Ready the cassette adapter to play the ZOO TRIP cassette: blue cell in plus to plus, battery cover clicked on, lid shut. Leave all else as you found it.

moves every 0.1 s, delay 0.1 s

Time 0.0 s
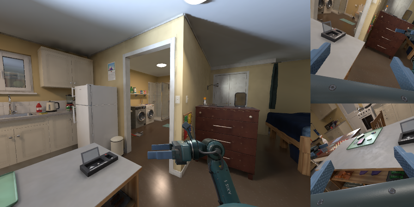C503 R494549341400506504506528596110e564614313 L404553275536507593593487465110e405611187 E452504

hold
E508502
E527508
E556516
E588524
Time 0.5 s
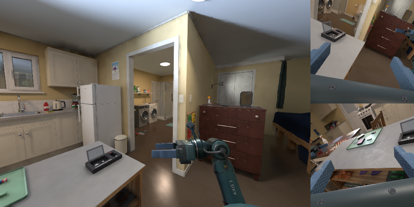C504 R501548341401506510511528595110e569614309 L407553280541507591591487460110e403611192 E456505

E617532
E640539
E655543
E661545
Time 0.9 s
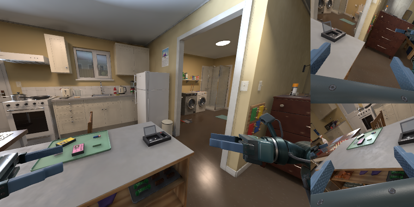C512 R555545327417506555555528579110e599611266 L443550318579507561561487422110e398608242 E484513

E658544
E646541
E625535
E597527
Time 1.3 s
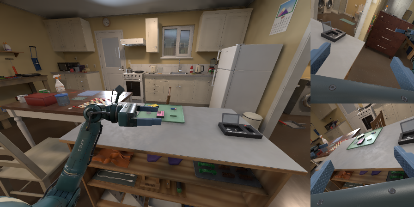C523 R604541273468506595592528529110e603607197 L511545334600507499500487401110e429603302 E522523

E563517
hold
hold
hold
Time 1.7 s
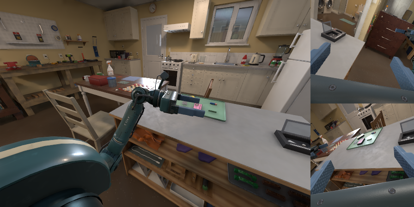C527 R613539243495506600596528503110e591605171 L539544327596507472473487405110e452602319 E538528

hold
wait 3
R500498500 L500498500
R500492500e500492500 L500492500e500492500
R500485500e499485500 L500485500e500485499
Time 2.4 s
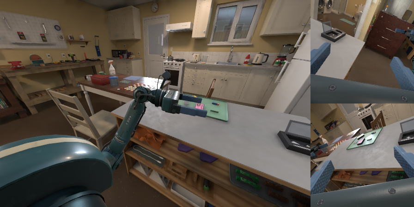C527 R613539242496506600596528502110e590605170 L540543327596507471472487405110e453602319 E538528

R500479500e500479500 L500479500e500479500
R500474500e504475499 L500474500e501476503
R500474500e504475499 L500474500e501475503
R500477500e501478500 L500478500e500478501
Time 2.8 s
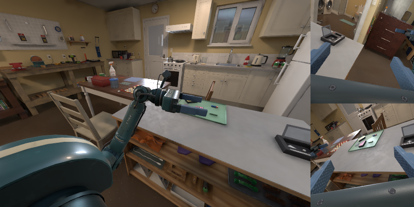C527 R613538242496506600596528502110e591604170 L540542327596507471472487405110e453601320 E538528

R500478500e500479500 L500478500e500479500
R500479500e499479500 L500479500e500479500
R500479500e499479500 L500479500e500479500
R500480500e499480500 L500479500e500479499
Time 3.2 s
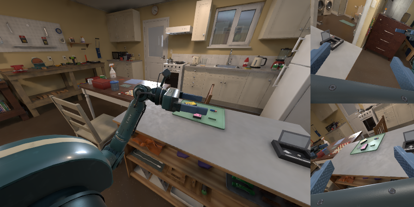C527 R613537242496506600596528502110e592604169 L540542327596507471472487405110e453601320 E538528

R500479500e500479500 L500478500e500479500
R500480500e499479500 L500480500e499479500
R500483500e496482501 L500484500e498482497
R500490500e494489502 L500491500e498488495
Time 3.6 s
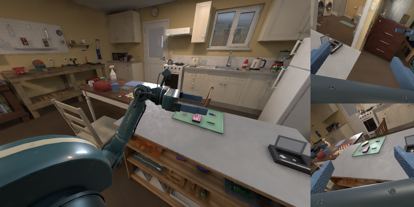C527 R613538242496506600596528502110e592604169 L540542327596507471472487405110e453601320 E538528

R500497500
hold
hold
hold
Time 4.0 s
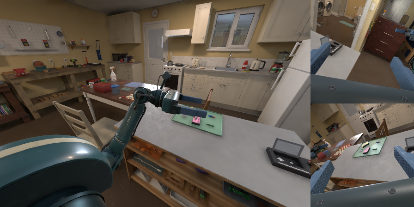C527 R613540242496506600596528502110e590605170 L540544327596507471472487405110e453602319 E538528

hold
B501501498
B502502491
B505504481
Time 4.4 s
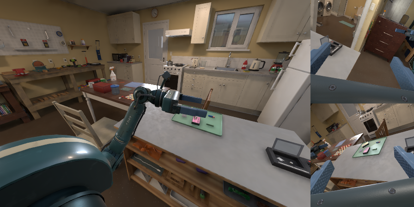C527 R613539242496506600596528502110e590605170 L540544327596507471472487405110e452602319 E538528

B507507471
B510509462
B512511453
B515513444
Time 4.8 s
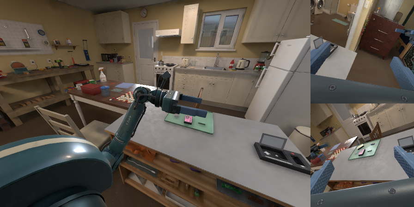C527 R613539242496506600596528502110e591605171 L540544327596507471472487405110e451602318 E538528

B517515436
B519516431
B520517426
B521518422
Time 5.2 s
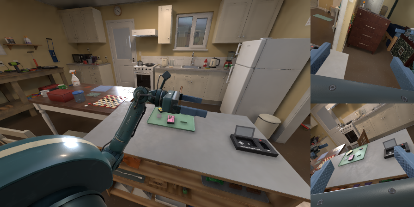C527 R613539242496506600596528502110e592605171 L540544327596507471472487405110e450602317 E538528

B522518418
B522518417
B522518417
B522519419
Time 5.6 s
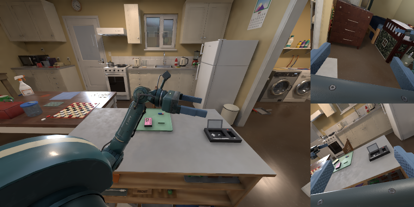C527 R613539242496506600596528502110e592605171 L540544327595507471472487405110e450602316 E538528

B522518420
B520517425
B519516429
B517515435
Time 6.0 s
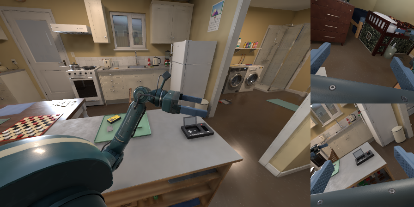C527 R613539242496506600596528502110e591605171 L540544327595507471472487405110e450602317 E538528

B515513442
B513512450
B511510458
B508508467
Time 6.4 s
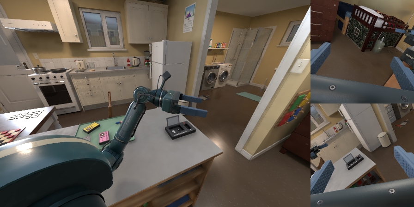C527 R613539242496506600596528502110e591605171 L540544327595507471472487405110e451602318 E538528

B506505477
B503503487
hold
hold
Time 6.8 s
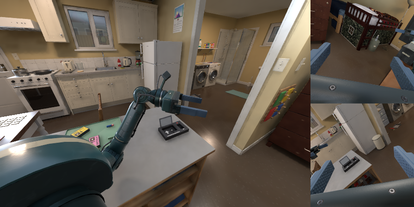C527 R613539242496506600596528502110e590605170 L540544327596507471472487405110e452602319 E538528

hold
hold
L497501504501500502500
L493501508502501504500
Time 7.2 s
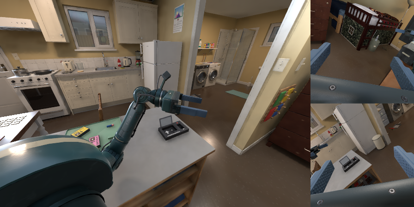C527 R613539242496506600596528502110e590605170 L540544327595508471472487405110e453602319 E538528

L487503515503501507500
L482505522504501511500
L474507529506502514500
L469509533508502516500
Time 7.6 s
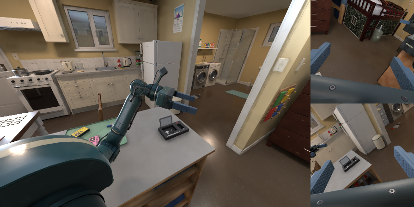C527 R613539242496506600596528502110e590605170 L534545334593521470472488405110e449596324 E538528

L465511534508502517500e481472516
L463512533507502517500e482473513
L461513531507502517500e479473511
L460514531508502517500e468467508
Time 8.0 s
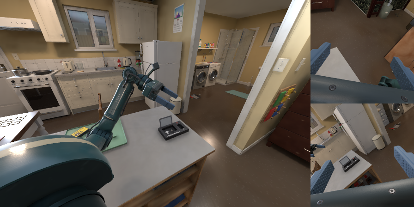C527 R613539242496506600596528502110e590605170 L518550348584545471471492405110e440585331 E538528

L458515530508503516500e459460504
L455516531507502516500e458457500
L455516529507502516500e465461497
L455516527507502515500e473468495
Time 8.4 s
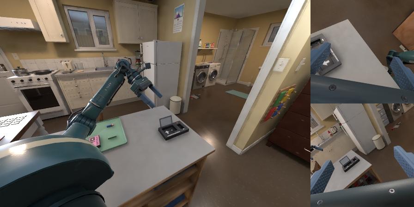C527 R613539242496506600596528502110e590605170 L500556361570567474469495405110e425569332 E538528

L455516526506502514500e479474494
L454517525506501514500e482476494
L454517524506501513500e486483494
L454517523506501512500e490489495
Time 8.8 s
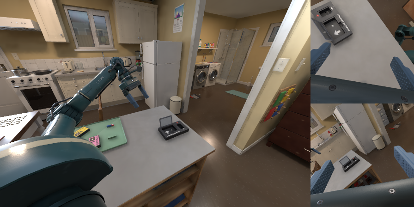C527 R613539242496506600596528502110e590605170 L480563372554582479467497405110e415557330 E538528

L453518522505502512500e490487495
L453519521505502512500
L452518520505501512500
L451519519505501511500
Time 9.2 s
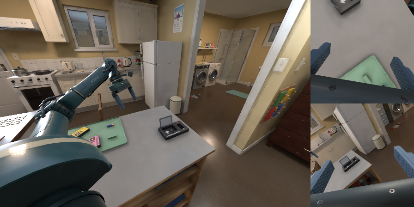C527 R613539242496506600596528502110e590605170 L460571381539591484465498406110e410552328 E538528

L451519518505501510500
L452519516505501510500
L453519515504501509500
L452520514504501509500
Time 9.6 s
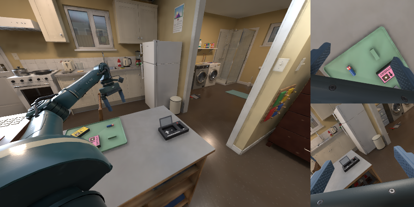C527 R613539242496506600596528502110e590605170 L439579388525596490464499407110e407550325 E538528

L450520513504501508500
L450521511503501508500
L451520509503501507500
L452521507503501506500
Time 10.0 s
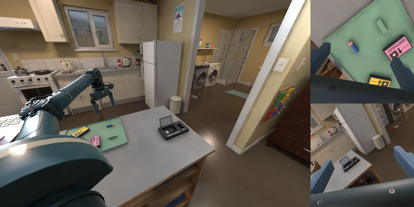C527 R613539242496506600596528502110e590605170 L418588392514599493462499407110e405549323 E538528

L452521505503501506500
L453521502502501505500
L453521498502500505500
L454522493502500504500
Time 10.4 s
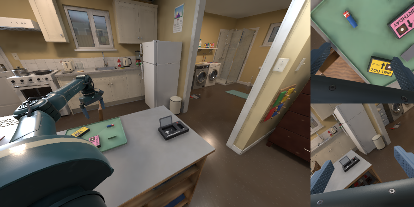C527 R613539242496506600596528502110e590605170 L398596393507600497461500408110e403548321 E538528

L456521487502500503500
L461520482501501503500
L467517478501501503500
L474514476
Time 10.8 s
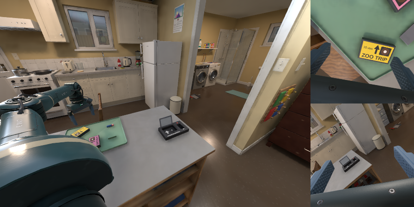C527 R613539242496506600596528502110e590605170 L380605387501600499460500408110e398544316 E538528

L482509480
L491506487
L497503494
hold
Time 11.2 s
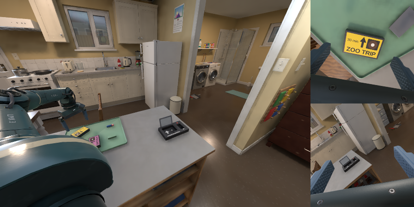C527 R613539242496506600596528502110e590605170 L373609380500600500460500408110e395536311 E538528

hold
hold
L500504500500500500496
L499508500
L498515500
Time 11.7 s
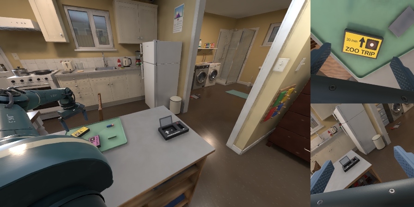C527 R613539242496506600596528502110e590605170 L373609380500600500460500408106e395535311 E538528

L498520501500500501500
L497523501
L497523501
L498519501
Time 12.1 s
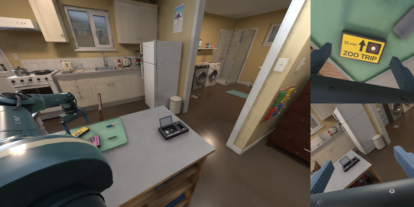C527 R613539242496506600596528502110e590605170 L372617380500600500460500408106e396539313 E538528

L499515500
L500509500
L500505500
L500502500
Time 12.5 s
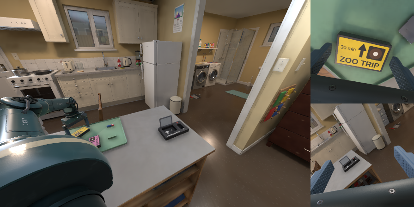C527 R613539242496506600596528502110e590605170 L371623380499600500460500408106e397543314 E538528

L500501500
L500500500500500500460
L500500500500500500460
L500500500500500500460
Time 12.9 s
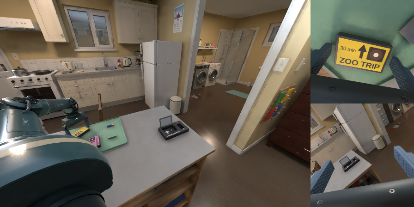C527 R613539242496506600596528502110e590605170 L371624380499600500460500408105e397543315 E538528

L500500500500500500460
L500500500500500500490
L500500500500500500490
L500500500500500500490
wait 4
L500497500
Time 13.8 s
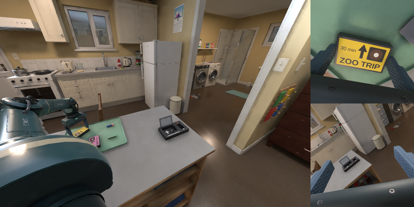C527 R613539242496506600596528502110e590605170 L371624380499600500460500408091e397543315 E538528

L501493500500499500500
L505487500500497500500
L511482499500495500500
L522480498500490500500
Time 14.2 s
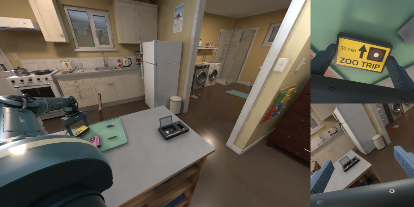C527 R613539242496506600596528502110e590605170 L373620380499600500463500407091e396541314 E538528

L533481497500485500500
L543484496500480500500
L549487494500477499500
L552490493500476499500
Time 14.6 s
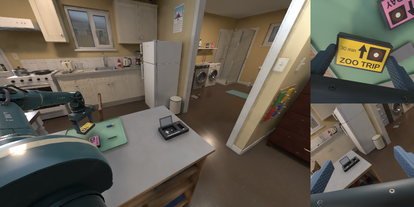C527 R613539242496506600596528502110e590605170 L388613379499600500486500401091e394533310 E538528

L553491493500476499500
L553493493500476500500
L553494493500476500500
L554495494500476499500
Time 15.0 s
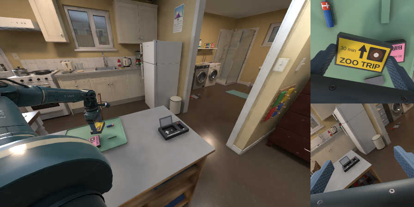C527 R613539242496506600596528502110e590605170 L410610376499600500521500402091e395527308 E538528

L554496494500476499500
L553497494500476499500
L553497494500476500500
L554497495500475500500
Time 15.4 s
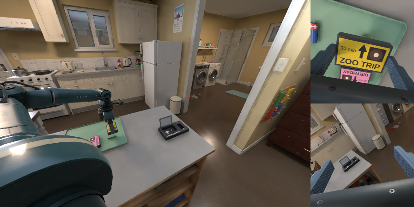C527 R613539242496506600596528502110e590605170 L433608374500600500553500415091e396531311 E538528

L554498496500475499500
L553498496500476499500e517553520
L554499497500476500500
L555499498500476500500
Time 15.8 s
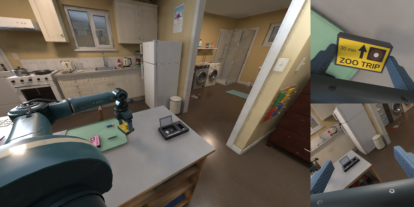C527 R613539242496506600596528502110e590605170 L456607372500600499579500438091e401549319 E538528

L554500498500475499500
L554500498500476499500
L554501499500476500500e545523520
L554501501500476500500e544510520
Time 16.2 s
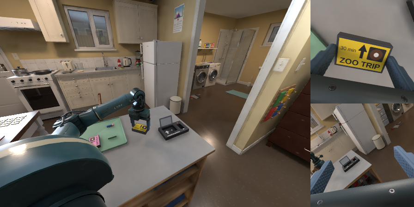C527 R613539242496506600596528502110e590605170 L479608372500600499595499469091e417567328 E538528

L554501503500476500500e543503518
L554502505500476499500e545501516
L553504508500477499500e547500513
L550505513501477499500e549500510
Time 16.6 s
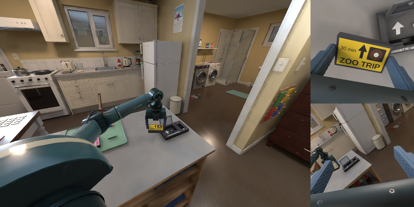C527 R613539242496506600596528502110e590605170 L502609374500600499600500504091e436571337 E538528

L547505518501477500500
L541506521500478500500
L533507522500481499500
L521506519501487499500
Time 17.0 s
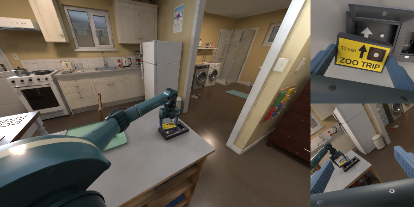C527 R613539242496506600596528502110e590605170 L521611381499600499593501536091e458570340 E538528

L511504514501492500500
L504502508501496500500
hold
hold
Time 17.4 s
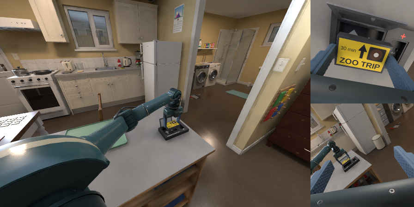C527 R613539242496506600596528502110e590605170 L525613386500600500589500546091e467568340 E538528

hold
hold
L499501500501500502500
L497503501502500504500
L496506502504501508500
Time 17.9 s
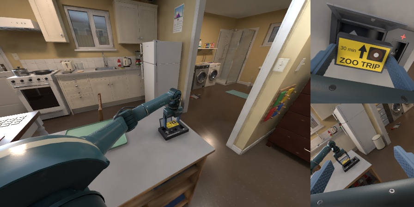C527 R613539242496506600596528502110e590605170 L525613386499600501589501546091e467568340 E538528

L494508502505501510500
L495506502505501509500
L496505501504500506500
L498506501502500503500
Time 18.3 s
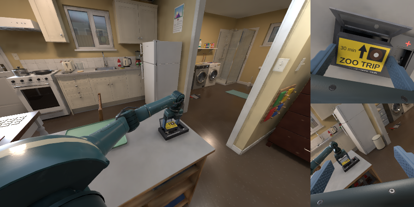C527 R613539242496506600596528502110e590605170 L523616387487599507589509545091e470568340 E538528

L500508500
L500508500
L500507500
L501505500
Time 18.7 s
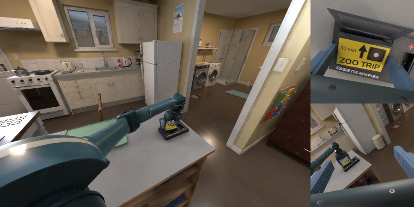C527 R613539242496506600596528502110e590605170 L522619387484598509589510545091e470569339 E538528

L502503499
L503501498
L503500499499500499500
L502502500497500496500
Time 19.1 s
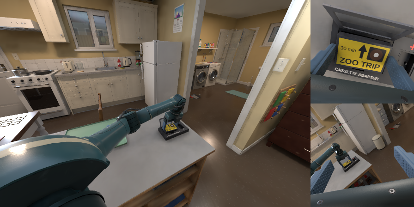C527 R613539242496506600596528502110e590605170 L523620387484598509588510545091e471570339 E538528

L500503500496500493500
L498504501496500493500
L498504501496500493500
L499505501496500493500
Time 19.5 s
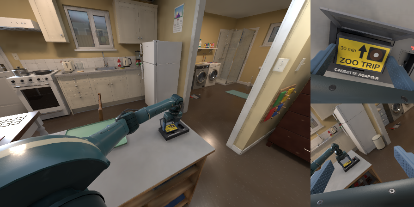C527 R613539242496506600596528502110e590605170 L523622387492600504589506545091e469571339 E538528

L498505501496500494460
L499503500498500497460
L500501500499500499460
L500500500500500500460
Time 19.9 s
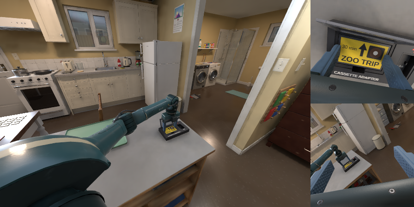C527 R613539242496506600596528502110e590605170 L523623387500600499589501545071e466572339 E538528

L500500501500500500460
L500500500500500500460
L500500500500500500460
L500500500500500500465
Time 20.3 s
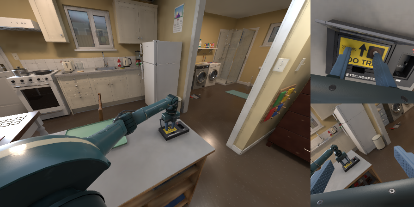C527 R613539242496506600596528502110e590605170 L523623387500600499589501545035e467572339 E538528

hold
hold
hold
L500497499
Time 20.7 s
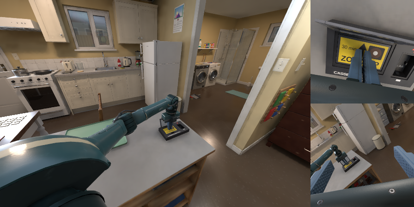C527 R613539242496506600596528502110e590605170 L523623387500600499589501545000e467572339 E538528

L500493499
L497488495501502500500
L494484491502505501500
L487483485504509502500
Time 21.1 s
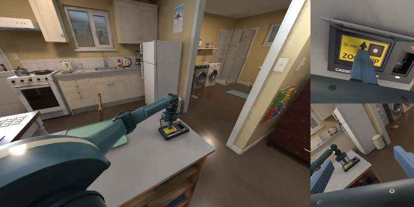C527 R613539242496506600596528502110e590605170 L522621387500600499590500544000e465571339 E538528

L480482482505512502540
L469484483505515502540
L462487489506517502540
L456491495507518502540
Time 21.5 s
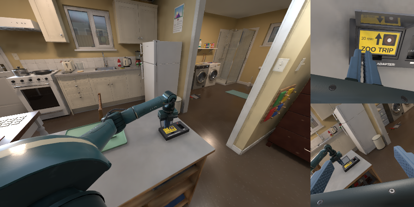C527 R613539242496506600596528502110e590605170 L514613380498600506596500529011e452571339 E538528

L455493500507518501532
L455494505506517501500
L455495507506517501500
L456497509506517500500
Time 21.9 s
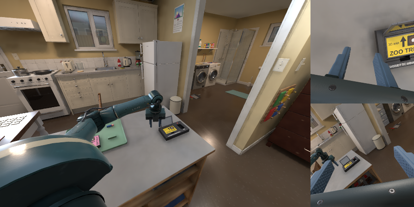C527 R613539242496506600596528502110e590605170 L496610379499598517600500503047e431567336 E538528

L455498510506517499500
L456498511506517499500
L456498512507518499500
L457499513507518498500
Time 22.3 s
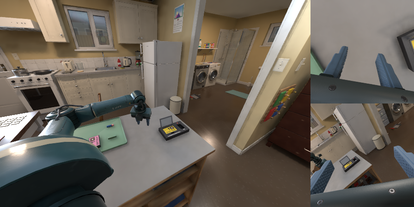C527 R613539242496506600596528502110e590605170 L477609383505596526598500478052e412559327 E538528

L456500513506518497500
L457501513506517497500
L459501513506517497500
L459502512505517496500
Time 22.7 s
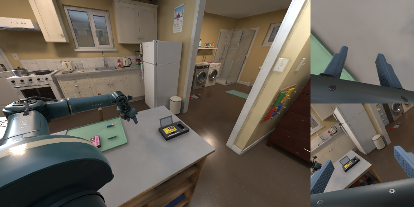C527 R613539242496506600596528502110e590605170 L458608389517593532589500454052e399545317 E538528

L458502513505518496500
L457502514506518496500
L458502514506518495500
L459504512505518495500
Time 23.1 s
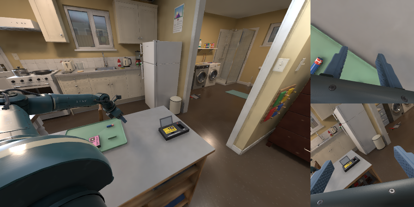C527 R613539242496506600596528502110e590605170 L440609394530589534574500433052e395536311 E538528

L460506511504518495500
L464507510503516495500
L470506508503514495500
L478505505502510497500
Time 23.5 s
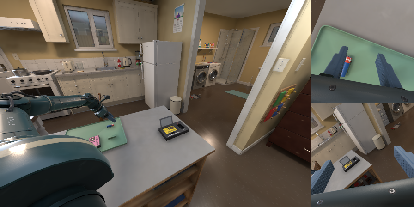C527 R613539242496506600596528502110e590605170 L423611399545584530556500417052e395540312 E538528

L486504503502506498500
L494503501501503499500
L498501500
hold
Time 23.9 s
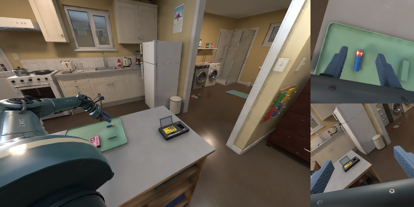C527 R613539242496506600596528502110e590605170 L416612400551582527547500412052e397544315 E538528

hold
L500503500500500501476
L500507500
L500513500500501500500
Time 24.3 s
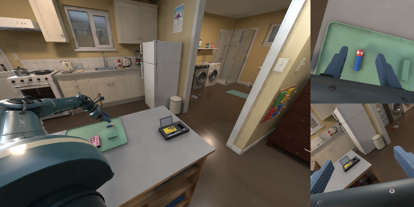C527 R613539242496506600596528502110e590605170 L416613400550582527546501411047e397544315 E538528

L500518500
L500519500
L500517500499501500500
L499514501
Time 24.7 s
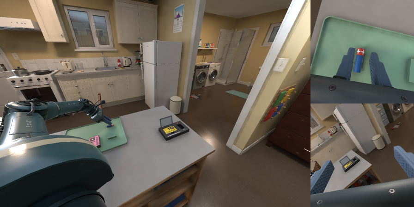C527 R613539242496506600596528502110e590605170 L416620400551582526546500411028e398547316 E538528

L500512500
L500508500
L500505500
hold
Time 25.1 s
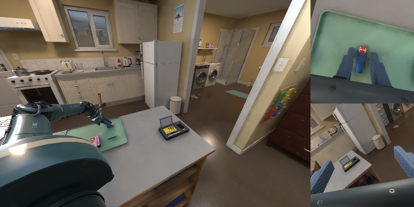C527 R613539242496506600596528502110e590605170 L416624400551582525545500411028e400550318 E538528

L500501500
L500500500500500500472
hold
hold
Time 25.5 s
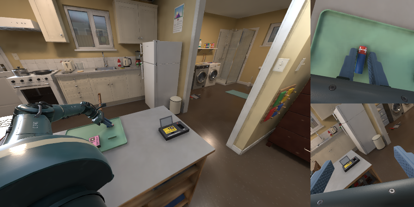C527 R613539242496506600596528502110e590605170 L416625400551582525545500411017e400550318 E538528

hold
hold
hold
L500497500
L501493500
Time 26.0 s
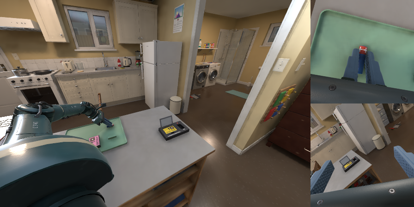C527 R613539242496506600596528502110e590605170 L416625400551582525545500411013e400550318 E538528

L504486502501498500500
L508479505501496500500
L518473509500493500500
L527471512500490500500
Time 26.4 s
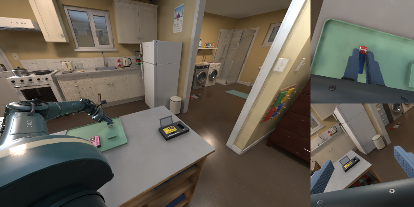C527 R613539242496506600596528502110e590605170 L418618402550582528549500413013e399547317 E538528

L537470513500486500500
L543471512500484500500
L547473509500484500500
L549477506500484499500
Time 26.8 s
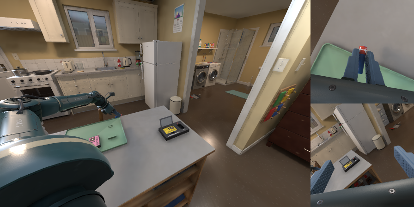C527 R613539242496506600596528502110e590605170 L435606407543582537565500424013e397543315 E538528

L550479503500483499500
L550481501500483499500
L552483499500483500500
L552485498501483500500
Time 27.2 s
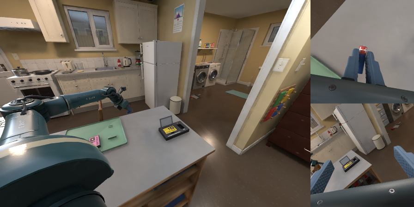C527 R613539242496506600596528502110e590605170 L456598408534582546581500441013e399545317 E538528

L551487497501483500500e523517521
L551488495500483499500e529514524
L552489494500483499500e536516526
L552491493500483500500e542517526
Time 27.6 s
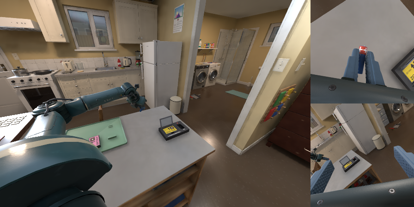C527 R613539242496506600596528502110e590605170 L478592407522582553593500462013e409552326 E538528

L553494492500483500500
L552496492500483500500
L553500491500483499500
L553501491501484499500
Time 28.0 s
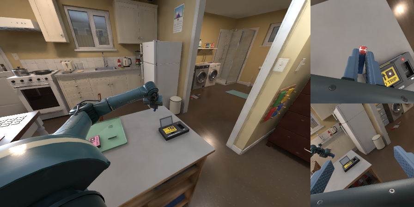C527 R613539242496506600596528502110e590605170 L501590403508582557599500486013e429559337 E538528

L552505490501484500500
L552509490500484500500
L550515490500484500500
L548521491500484500500e560497497
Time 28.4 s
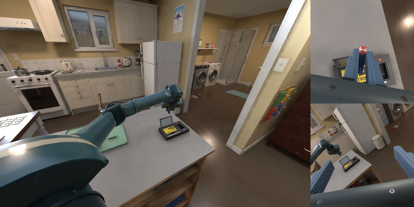C527 R613539242496506600596528502110e590605170 L523593400494582557599500510013e454563342 E538528

L542529493500484500500e556496493
L534534495500484499500e551497490
L525539497500486499500
L516537500500488499500
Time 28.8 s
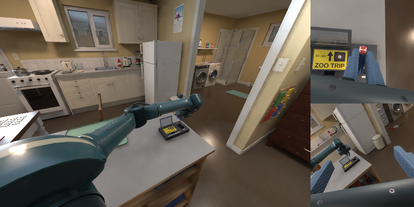C527 R613540242496506600596528502110e590605170 L539606397480582554594500534013e478562339 E538528

L508530501500491499500
L502519502500494500500
L500510501
hold
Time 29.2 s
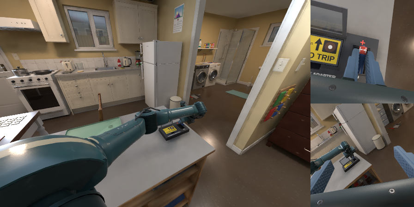C527 R613539242496506600596528502110e590605170 L542616398474581552589500545013e490565334 E538528

hold
hold
L500503500500501500500
L500506500500502500500
L500508500500502500500
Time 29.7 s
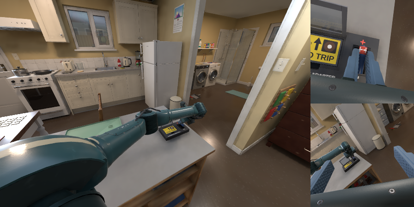C527 R613539242496506600596528502110e590605170 L542617398474581552590500544013e491565334 E538528

L500509500500502500500
L501509500
L500507500
L500505500
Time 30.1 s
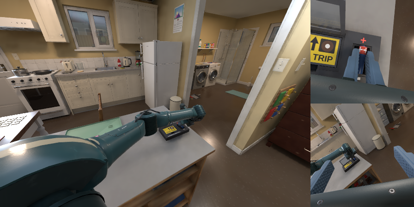C527 R613539242496506600596528502110e590605170 L542621398475581553591500542013e490567333 E538528

L500504500
hold
hold
hold
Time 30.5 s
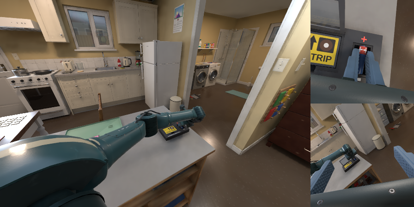C527 R613539242496506600596528502110e590605170 L542623398475581553591500542013e491568333 E538528

L500500500500500500510
L500500500500500500504
hold
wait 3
L500500500500500500483
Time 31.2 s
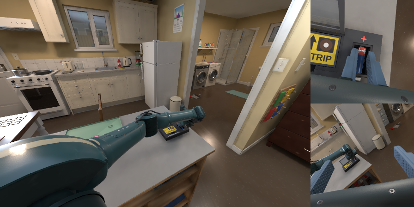C527 R613539242496506600596528502110e590605170 L542623398476581553591500542017e491568333 E538528

hold
hold
hold
L500501500
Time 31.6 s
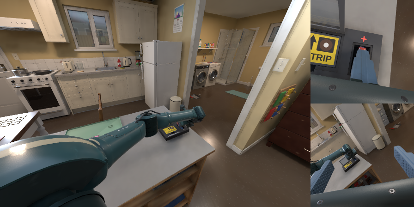C527 R613539242496506600596528502110e590605170 L542623398476581553591500542000e491568333 E538528

L500503500
L500505500
L500507500
L500508499
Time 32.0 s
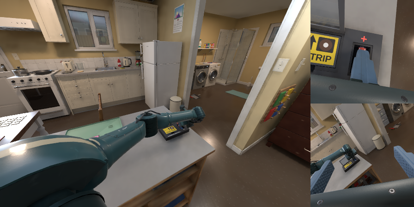C527 R613539242496506600596528502110e590605170 L542623398476581553591500542000e491568333 E538528

L500509499499500500500
L500508499
hold
hold
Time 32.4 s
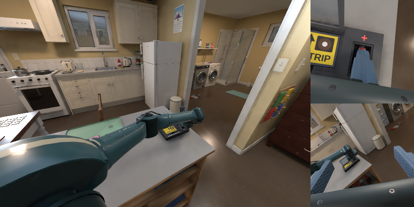C527 R613539242496506600596528502110e590605170 L543624398476581553591500542000e491568333 E538528

L500503500
L500500500
L498492498
L496484496
L489479491500499499500e479492513
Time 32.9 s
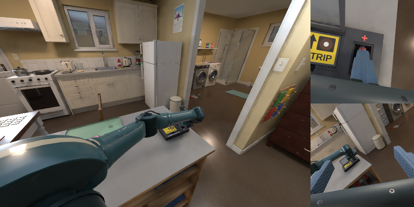C527 R613540242496506600596528502110e590605170 L542622397475582552591500542000e490568333 E538528

L482480486500498500540
L472483481500498500540
L464486477500498500540e454496514
L457490477499498500540e451493512
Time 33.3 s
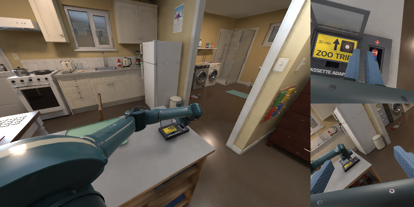C527 R613539242496506600596528502110e590605170 L534614390475582552590499544015e478566338 E538528

L453492479499497500540e451494508
L450495482499497500540e450496504
L449496483499497501537
L449497485499497501500
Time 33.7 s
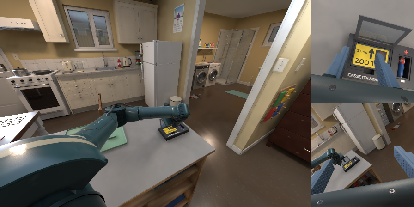C527 R613539242496506600596528502110e590605170 L514611382474582551589499547051e457563342 E538528

L450497486499497500500
L449498488499497500500
L450498489500497500500
L449499489
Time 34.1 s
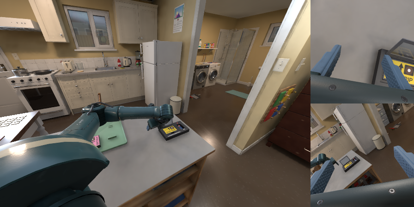C527 R613539242496506600596528502110e590605170 L493609376472582550587499550075e437561339 E538528

L450500489499498501500
L448500489499497501500
L448500490500497500500
L448500491500497500500
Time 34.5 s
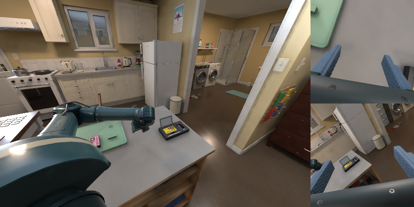C527 R613539242496506600596528502110e590605170 L471609371470582548585500553075e417557331 E538528

L449500491499497500500
L450501491499498500500
L450501491499498500500
L450501492500498500500
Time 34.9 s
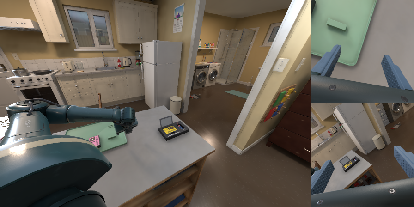C527 R613539242496506600596528502110e590605170 L450609367469583547583500556075e400547318 E538528

L450502492500497500500
L449503492
L448502492499498500500
L448503492499497500500
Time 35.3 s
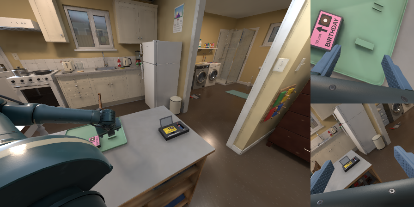C527 R613539242496506600596528502110e590605170 L428610363468583546581499558075e390535302 E538528

L449504492e491481466
L450504492500498500500
L450504492500498500500
L450505492500497500500
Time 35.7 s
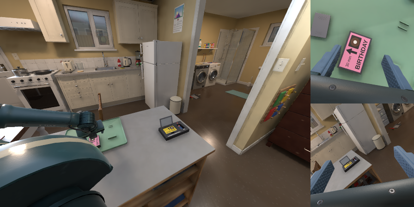C527 R613539242496506600596528502110e590605170 L407611359466583544579499561075e386526287 E538528

L452506492499497500500
L455507492
L461507493500498500500
L472505495
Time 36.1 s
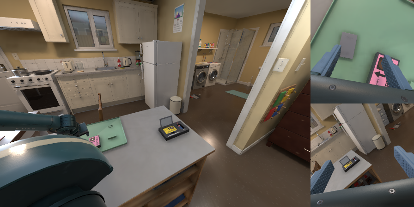C527 R613539242496506600596528502110e590605170 L387614356465583543577500564075e385521279 E538528

L483503497
L493502499
hold
L500500500
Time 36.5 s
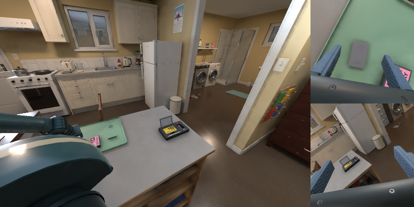C527 R613539242496506600596528502110e590605170 L380615355464583543576499565075e385520277 E538528

hold
L500500500500500500476
L499504501
L498508502
L497514503500500501500
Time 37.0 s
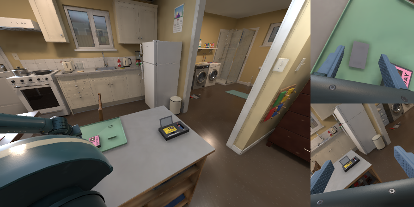C527 R613539242496506600596528502110e590605170 L380616355464583543576500565059e385520277 E538528

L495519504
L496520504
L497516503
L499511501
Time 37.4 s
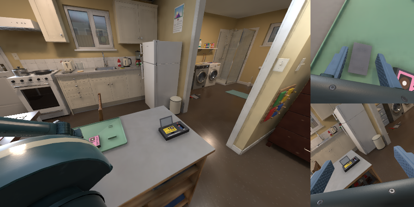C527 R613539242496506600596528502110e590605170 L379623356464583543576500565051e384524281 E538528

L499506500
hold
L500501500
hold
L500500500500501500460
L500500500500501500460
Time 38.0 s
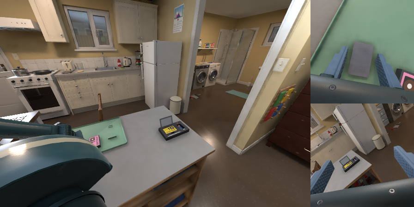C527 R613539242496506600596528502110e590605170 L378626356464583543576500565051e384526283 E538528

L500500500500500500460
L500500500500500500460
L500500500500500500490
L500500500500500500490
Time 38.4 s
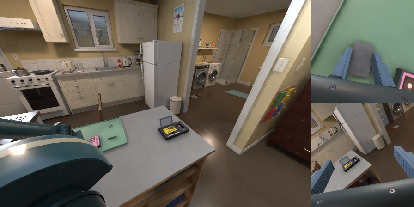C527 R613539242496506600596528502110e590605170 L378626356464583543577500564036e384526283 E538528

L500500500500500500490
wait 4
L500497500
L501493500
L505487500
L511483501
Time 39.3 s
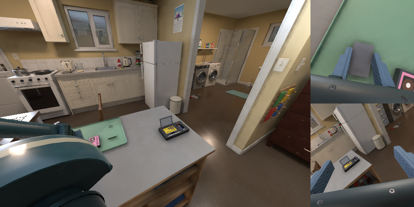C527 R613539242496506600596528502110e590605170 L378624356464583543577500564036e384526282 E538528

L522481503
L534483504500501500500
L545485505500502500500
L551489505500502500500
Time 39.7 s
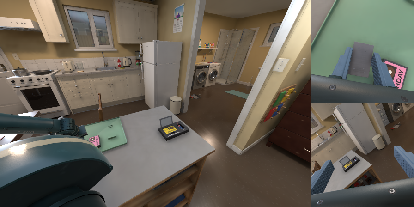C527 R613539242496506600596528502110e590605170 L387617357464583543577500564036e385523281 E538528

L554491505500502500500
L554493505500502500500
L554495505500502500500
L554496505500502500500
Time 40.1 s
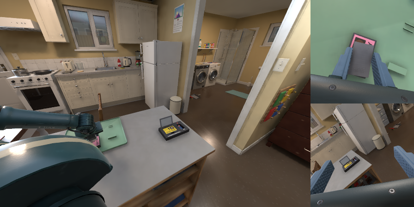C527 R613539242496506600596528502110e590605170 L409613360465583544579500561036e386528289 E538528

L554496505500502500500
L555497505500502500500
L555498505500502500500
L555499505500502499500
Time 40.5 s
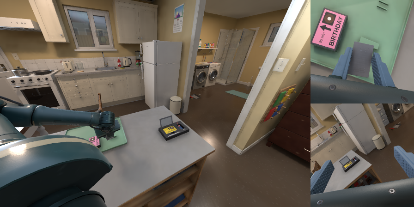C527 R613539242496506600596528502110e590605170 L433612362467583545581501559036e390537304 E538528

L555499506500502499500
L554499507501502500500
L555499507501502500500
L554500507500502500500
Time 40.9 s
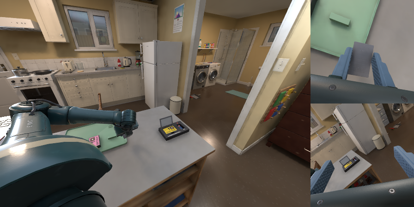C527 R613539242496506600596528502110e590605170 L456611365468583546583500556036e403549321 E538528

L554500508500502500500e546519530
L554500509500503500500
L554500509
L554502510500502499500
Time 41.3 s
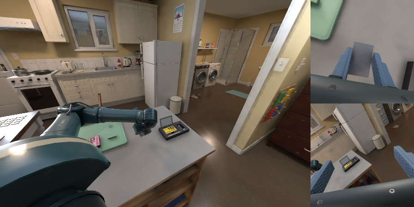C527 R613539242496506600596528502110e590605170 L479611369469583547584501554036e422558334 E538528

L555502512501502499500
L553502513501503500500
L553503514
L552503516500502499500
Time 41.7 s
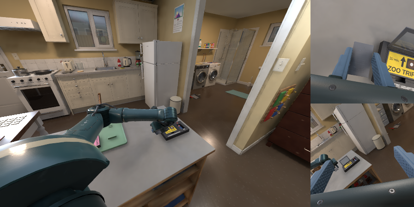C527 R613539242496506600596528502110e590605170 L502612374471583548586501551036e443564340 E538528

L551504518500503499500
L550504521
L548506526500503500500
L544507530
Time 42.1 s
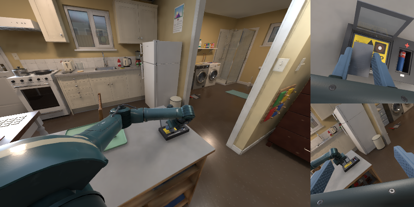C527 R613539242496506600596528502110e590605170 L524614381472583548587501549036e465565341 E538528

L536507531501502499500
L529506530501502499500
L520505524501502499500
L511504516
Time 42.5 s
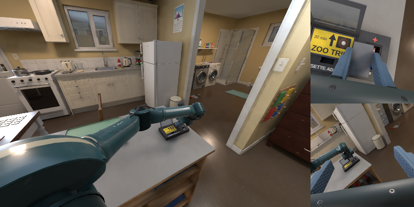C527 R613539242496506600596528502110e590605170 L539616394473583549588501547036e486563336 E538528

L503502509
L500501504
hold
hold
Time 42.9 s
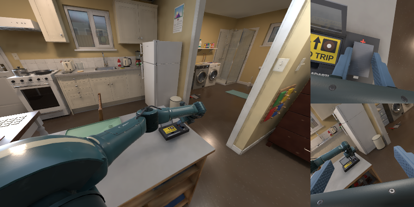C527 R613539242496506600596528502110e590605170 L542617398475583550589500546036e491563334 E538528

L500502500500501500500
L499505499
L499506499
L500507499
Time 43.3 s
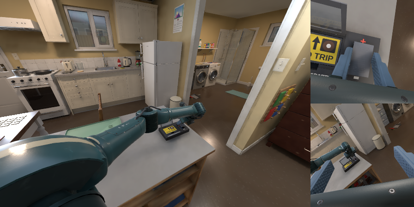C527 R613539242496506600596528502110e590605170 L542619398475583550589500545036e491563334 E538528

L501506500
L500506500
L500505500
L500504500
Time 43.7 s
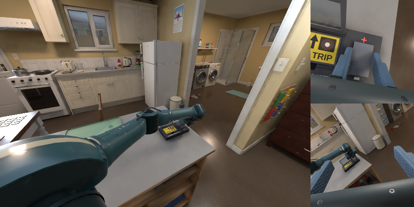C527 R613539242496506600596528502110e590605170 L542621398475583550589500545036e491564334 E538528

hold
hold
hold
L500500500500501501510
L500500500500500501506
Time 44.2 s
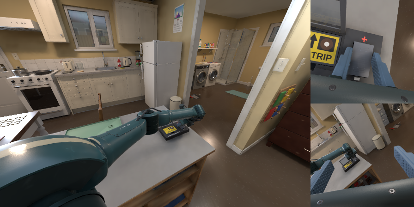C527 R613539242496506600596528502110e590605170 L542622398475583550589500545036e492565333 E538528

L500500500500500500500
hold
hold
hold
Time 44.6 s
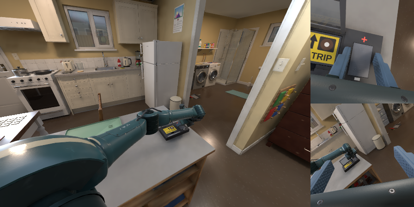C527 R613539242496506600596528502110e590605170 L542622398475583550590500545042e492565333 E538528

L500498500
L500496499500500500472
hold
L500499500
hold
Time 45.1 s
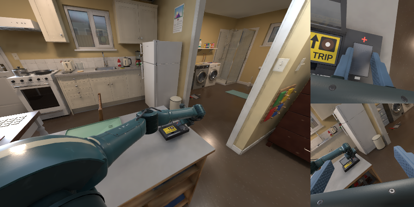C527 R613539242496506600596528502110e590605170 L542621397475583550590500545028e491564334 E538528

hold
hold
hold
L500503500
L500507500
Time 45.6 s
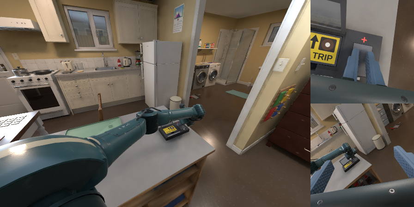C527 R613539242496506600596528502110e590605170 L542621398475583550590500545014e491564334 E538528

L500509500
L500511500
L500514500
L500516500
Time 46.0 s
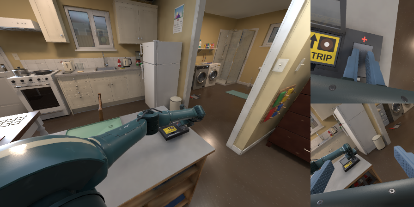C527 R613539242496506600596528502110e590605171 L543622398475582551589500545014e492565334 E538528

hold
hold
L500513500
L500510500
L500503500
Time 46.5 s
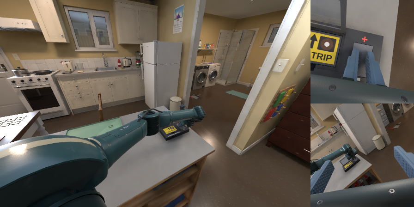C527 R613539242496506600596528502110e590605171 L543622398474582551589500545014e493565334 E538528

L499493501
L496480502500500500500
L492468504503500501500
L486464506504500502500
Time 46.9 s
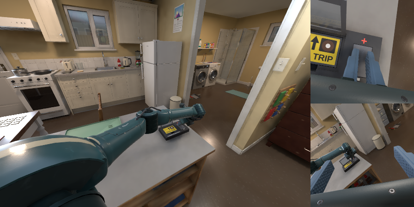C527 R613539242496506600596528502110e590605170 L541619398474582551589501545014e490563334 E538528

L479465509505499502500
L473468513506499502500
L469476514506500503500
L466488516505500503500
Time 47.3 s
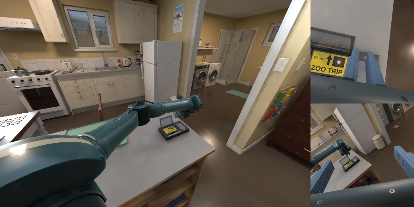C527 R613539242496506600596528502110e590605170 L534604401472578556589500545014e481558339 E538528

L466500516505500503500
L471511513505499503500
L478516510504499502500
L487514506503500501500
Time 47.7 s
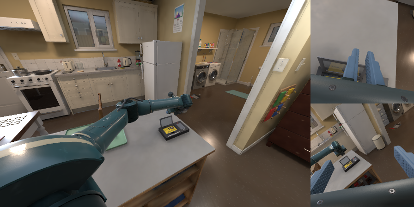C527 R613539242496506600596528502110e590605170 L520603408468572562589500545014e469558342 E538528

L493511503502500501500
L497506501
hold
hold
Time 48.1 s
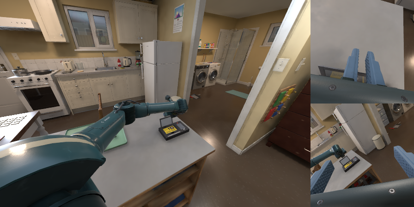C527 R613539242496506600596528502110e590605170 L516607409467569564589500545014e467560342 E538528

hold
L502501497
L504502493
L506501486501501500500
L507499481
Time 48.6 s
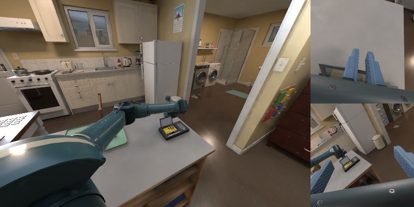C527 R613539242496506600596528502110e590605170 L517608408467569564589500546014e467561342 E538528

L508499477
L508501475e503496501
L509505473e504493501
L509507472e506492501
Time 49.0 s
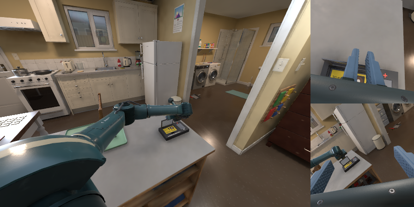C527 R613539242496506600596528502110e590605170 L520607399468569565590500545014e466560342 E538528

L509512472e507496500
L507517474
L506521480
L505523486
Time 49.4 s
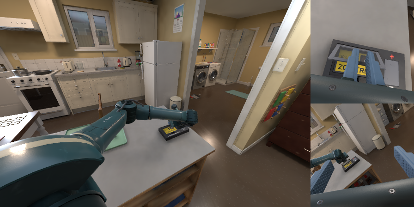C527 R613539242496506600596528502110e590605170 L524612387468569565589500545014e469559342 E538528

L503522492
L502518496
L501513498
L501508499
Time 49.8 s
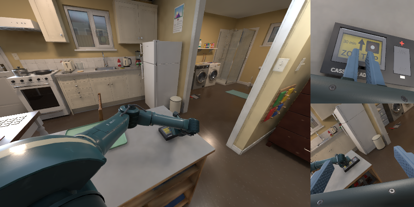C527 R613539242496506600596528502110e590605170 L525621383467569565589500545014e471564341 E538528

L500505499
hold
L499506499
hold
L499505499
L499502499
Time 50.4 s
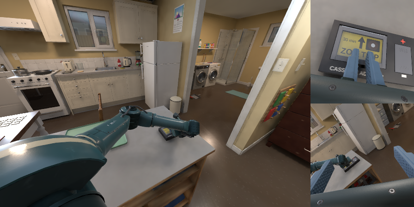C527 R613539242496506600596528502110e590605170 L525622383467568566589499545014e472564341 E538528

L500498499
L501489499e501488503
L503478498499500500540e502479504
L507468497500500500540e503479503
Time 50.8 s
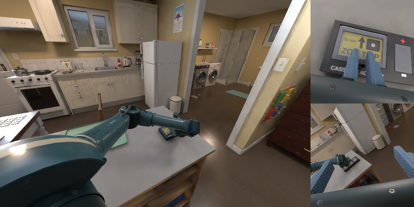C527 R613539242496506600596528502110e590605170 L525620383467569565589500545014e471562341 E538528

L511464495500500500540e507480502
L513464494500500500540e511477501
L512466494500499500535e512476500
L509475495e510484499
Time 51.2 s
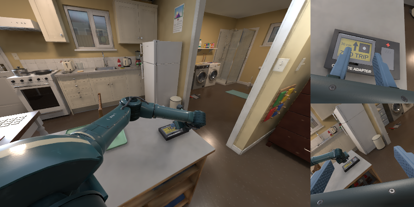C527 R613539242496506600596528502110e590605170 L529606381468569565589500545044e474553342 E538528

Re501501500 L506484497e505491499
L503493499
hold
L500499500
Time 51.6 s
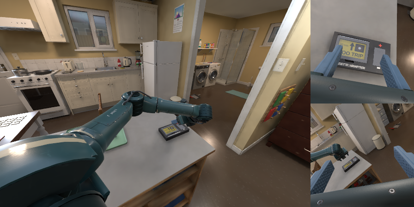C527 R613539242496506600596528502110e590605170 L532598380467569565589500545070e477548342 E538528

hold
hold
hold
hold
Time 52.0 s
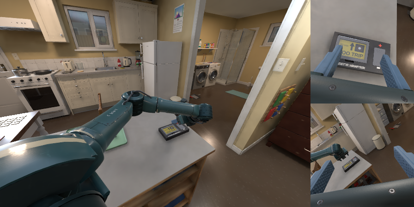C527 R613539242496506600596528502110e590605170 L532598379467569565589500545070e477548342 E538528

hold
hold
hold
hold
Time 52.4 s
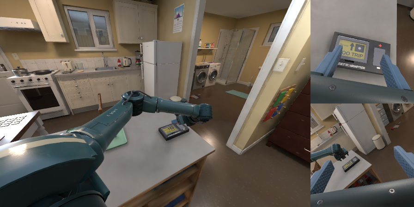C527 R613539242496506600596528502110e590605170 L532598380467569565589500545070e476548342 E538528

done
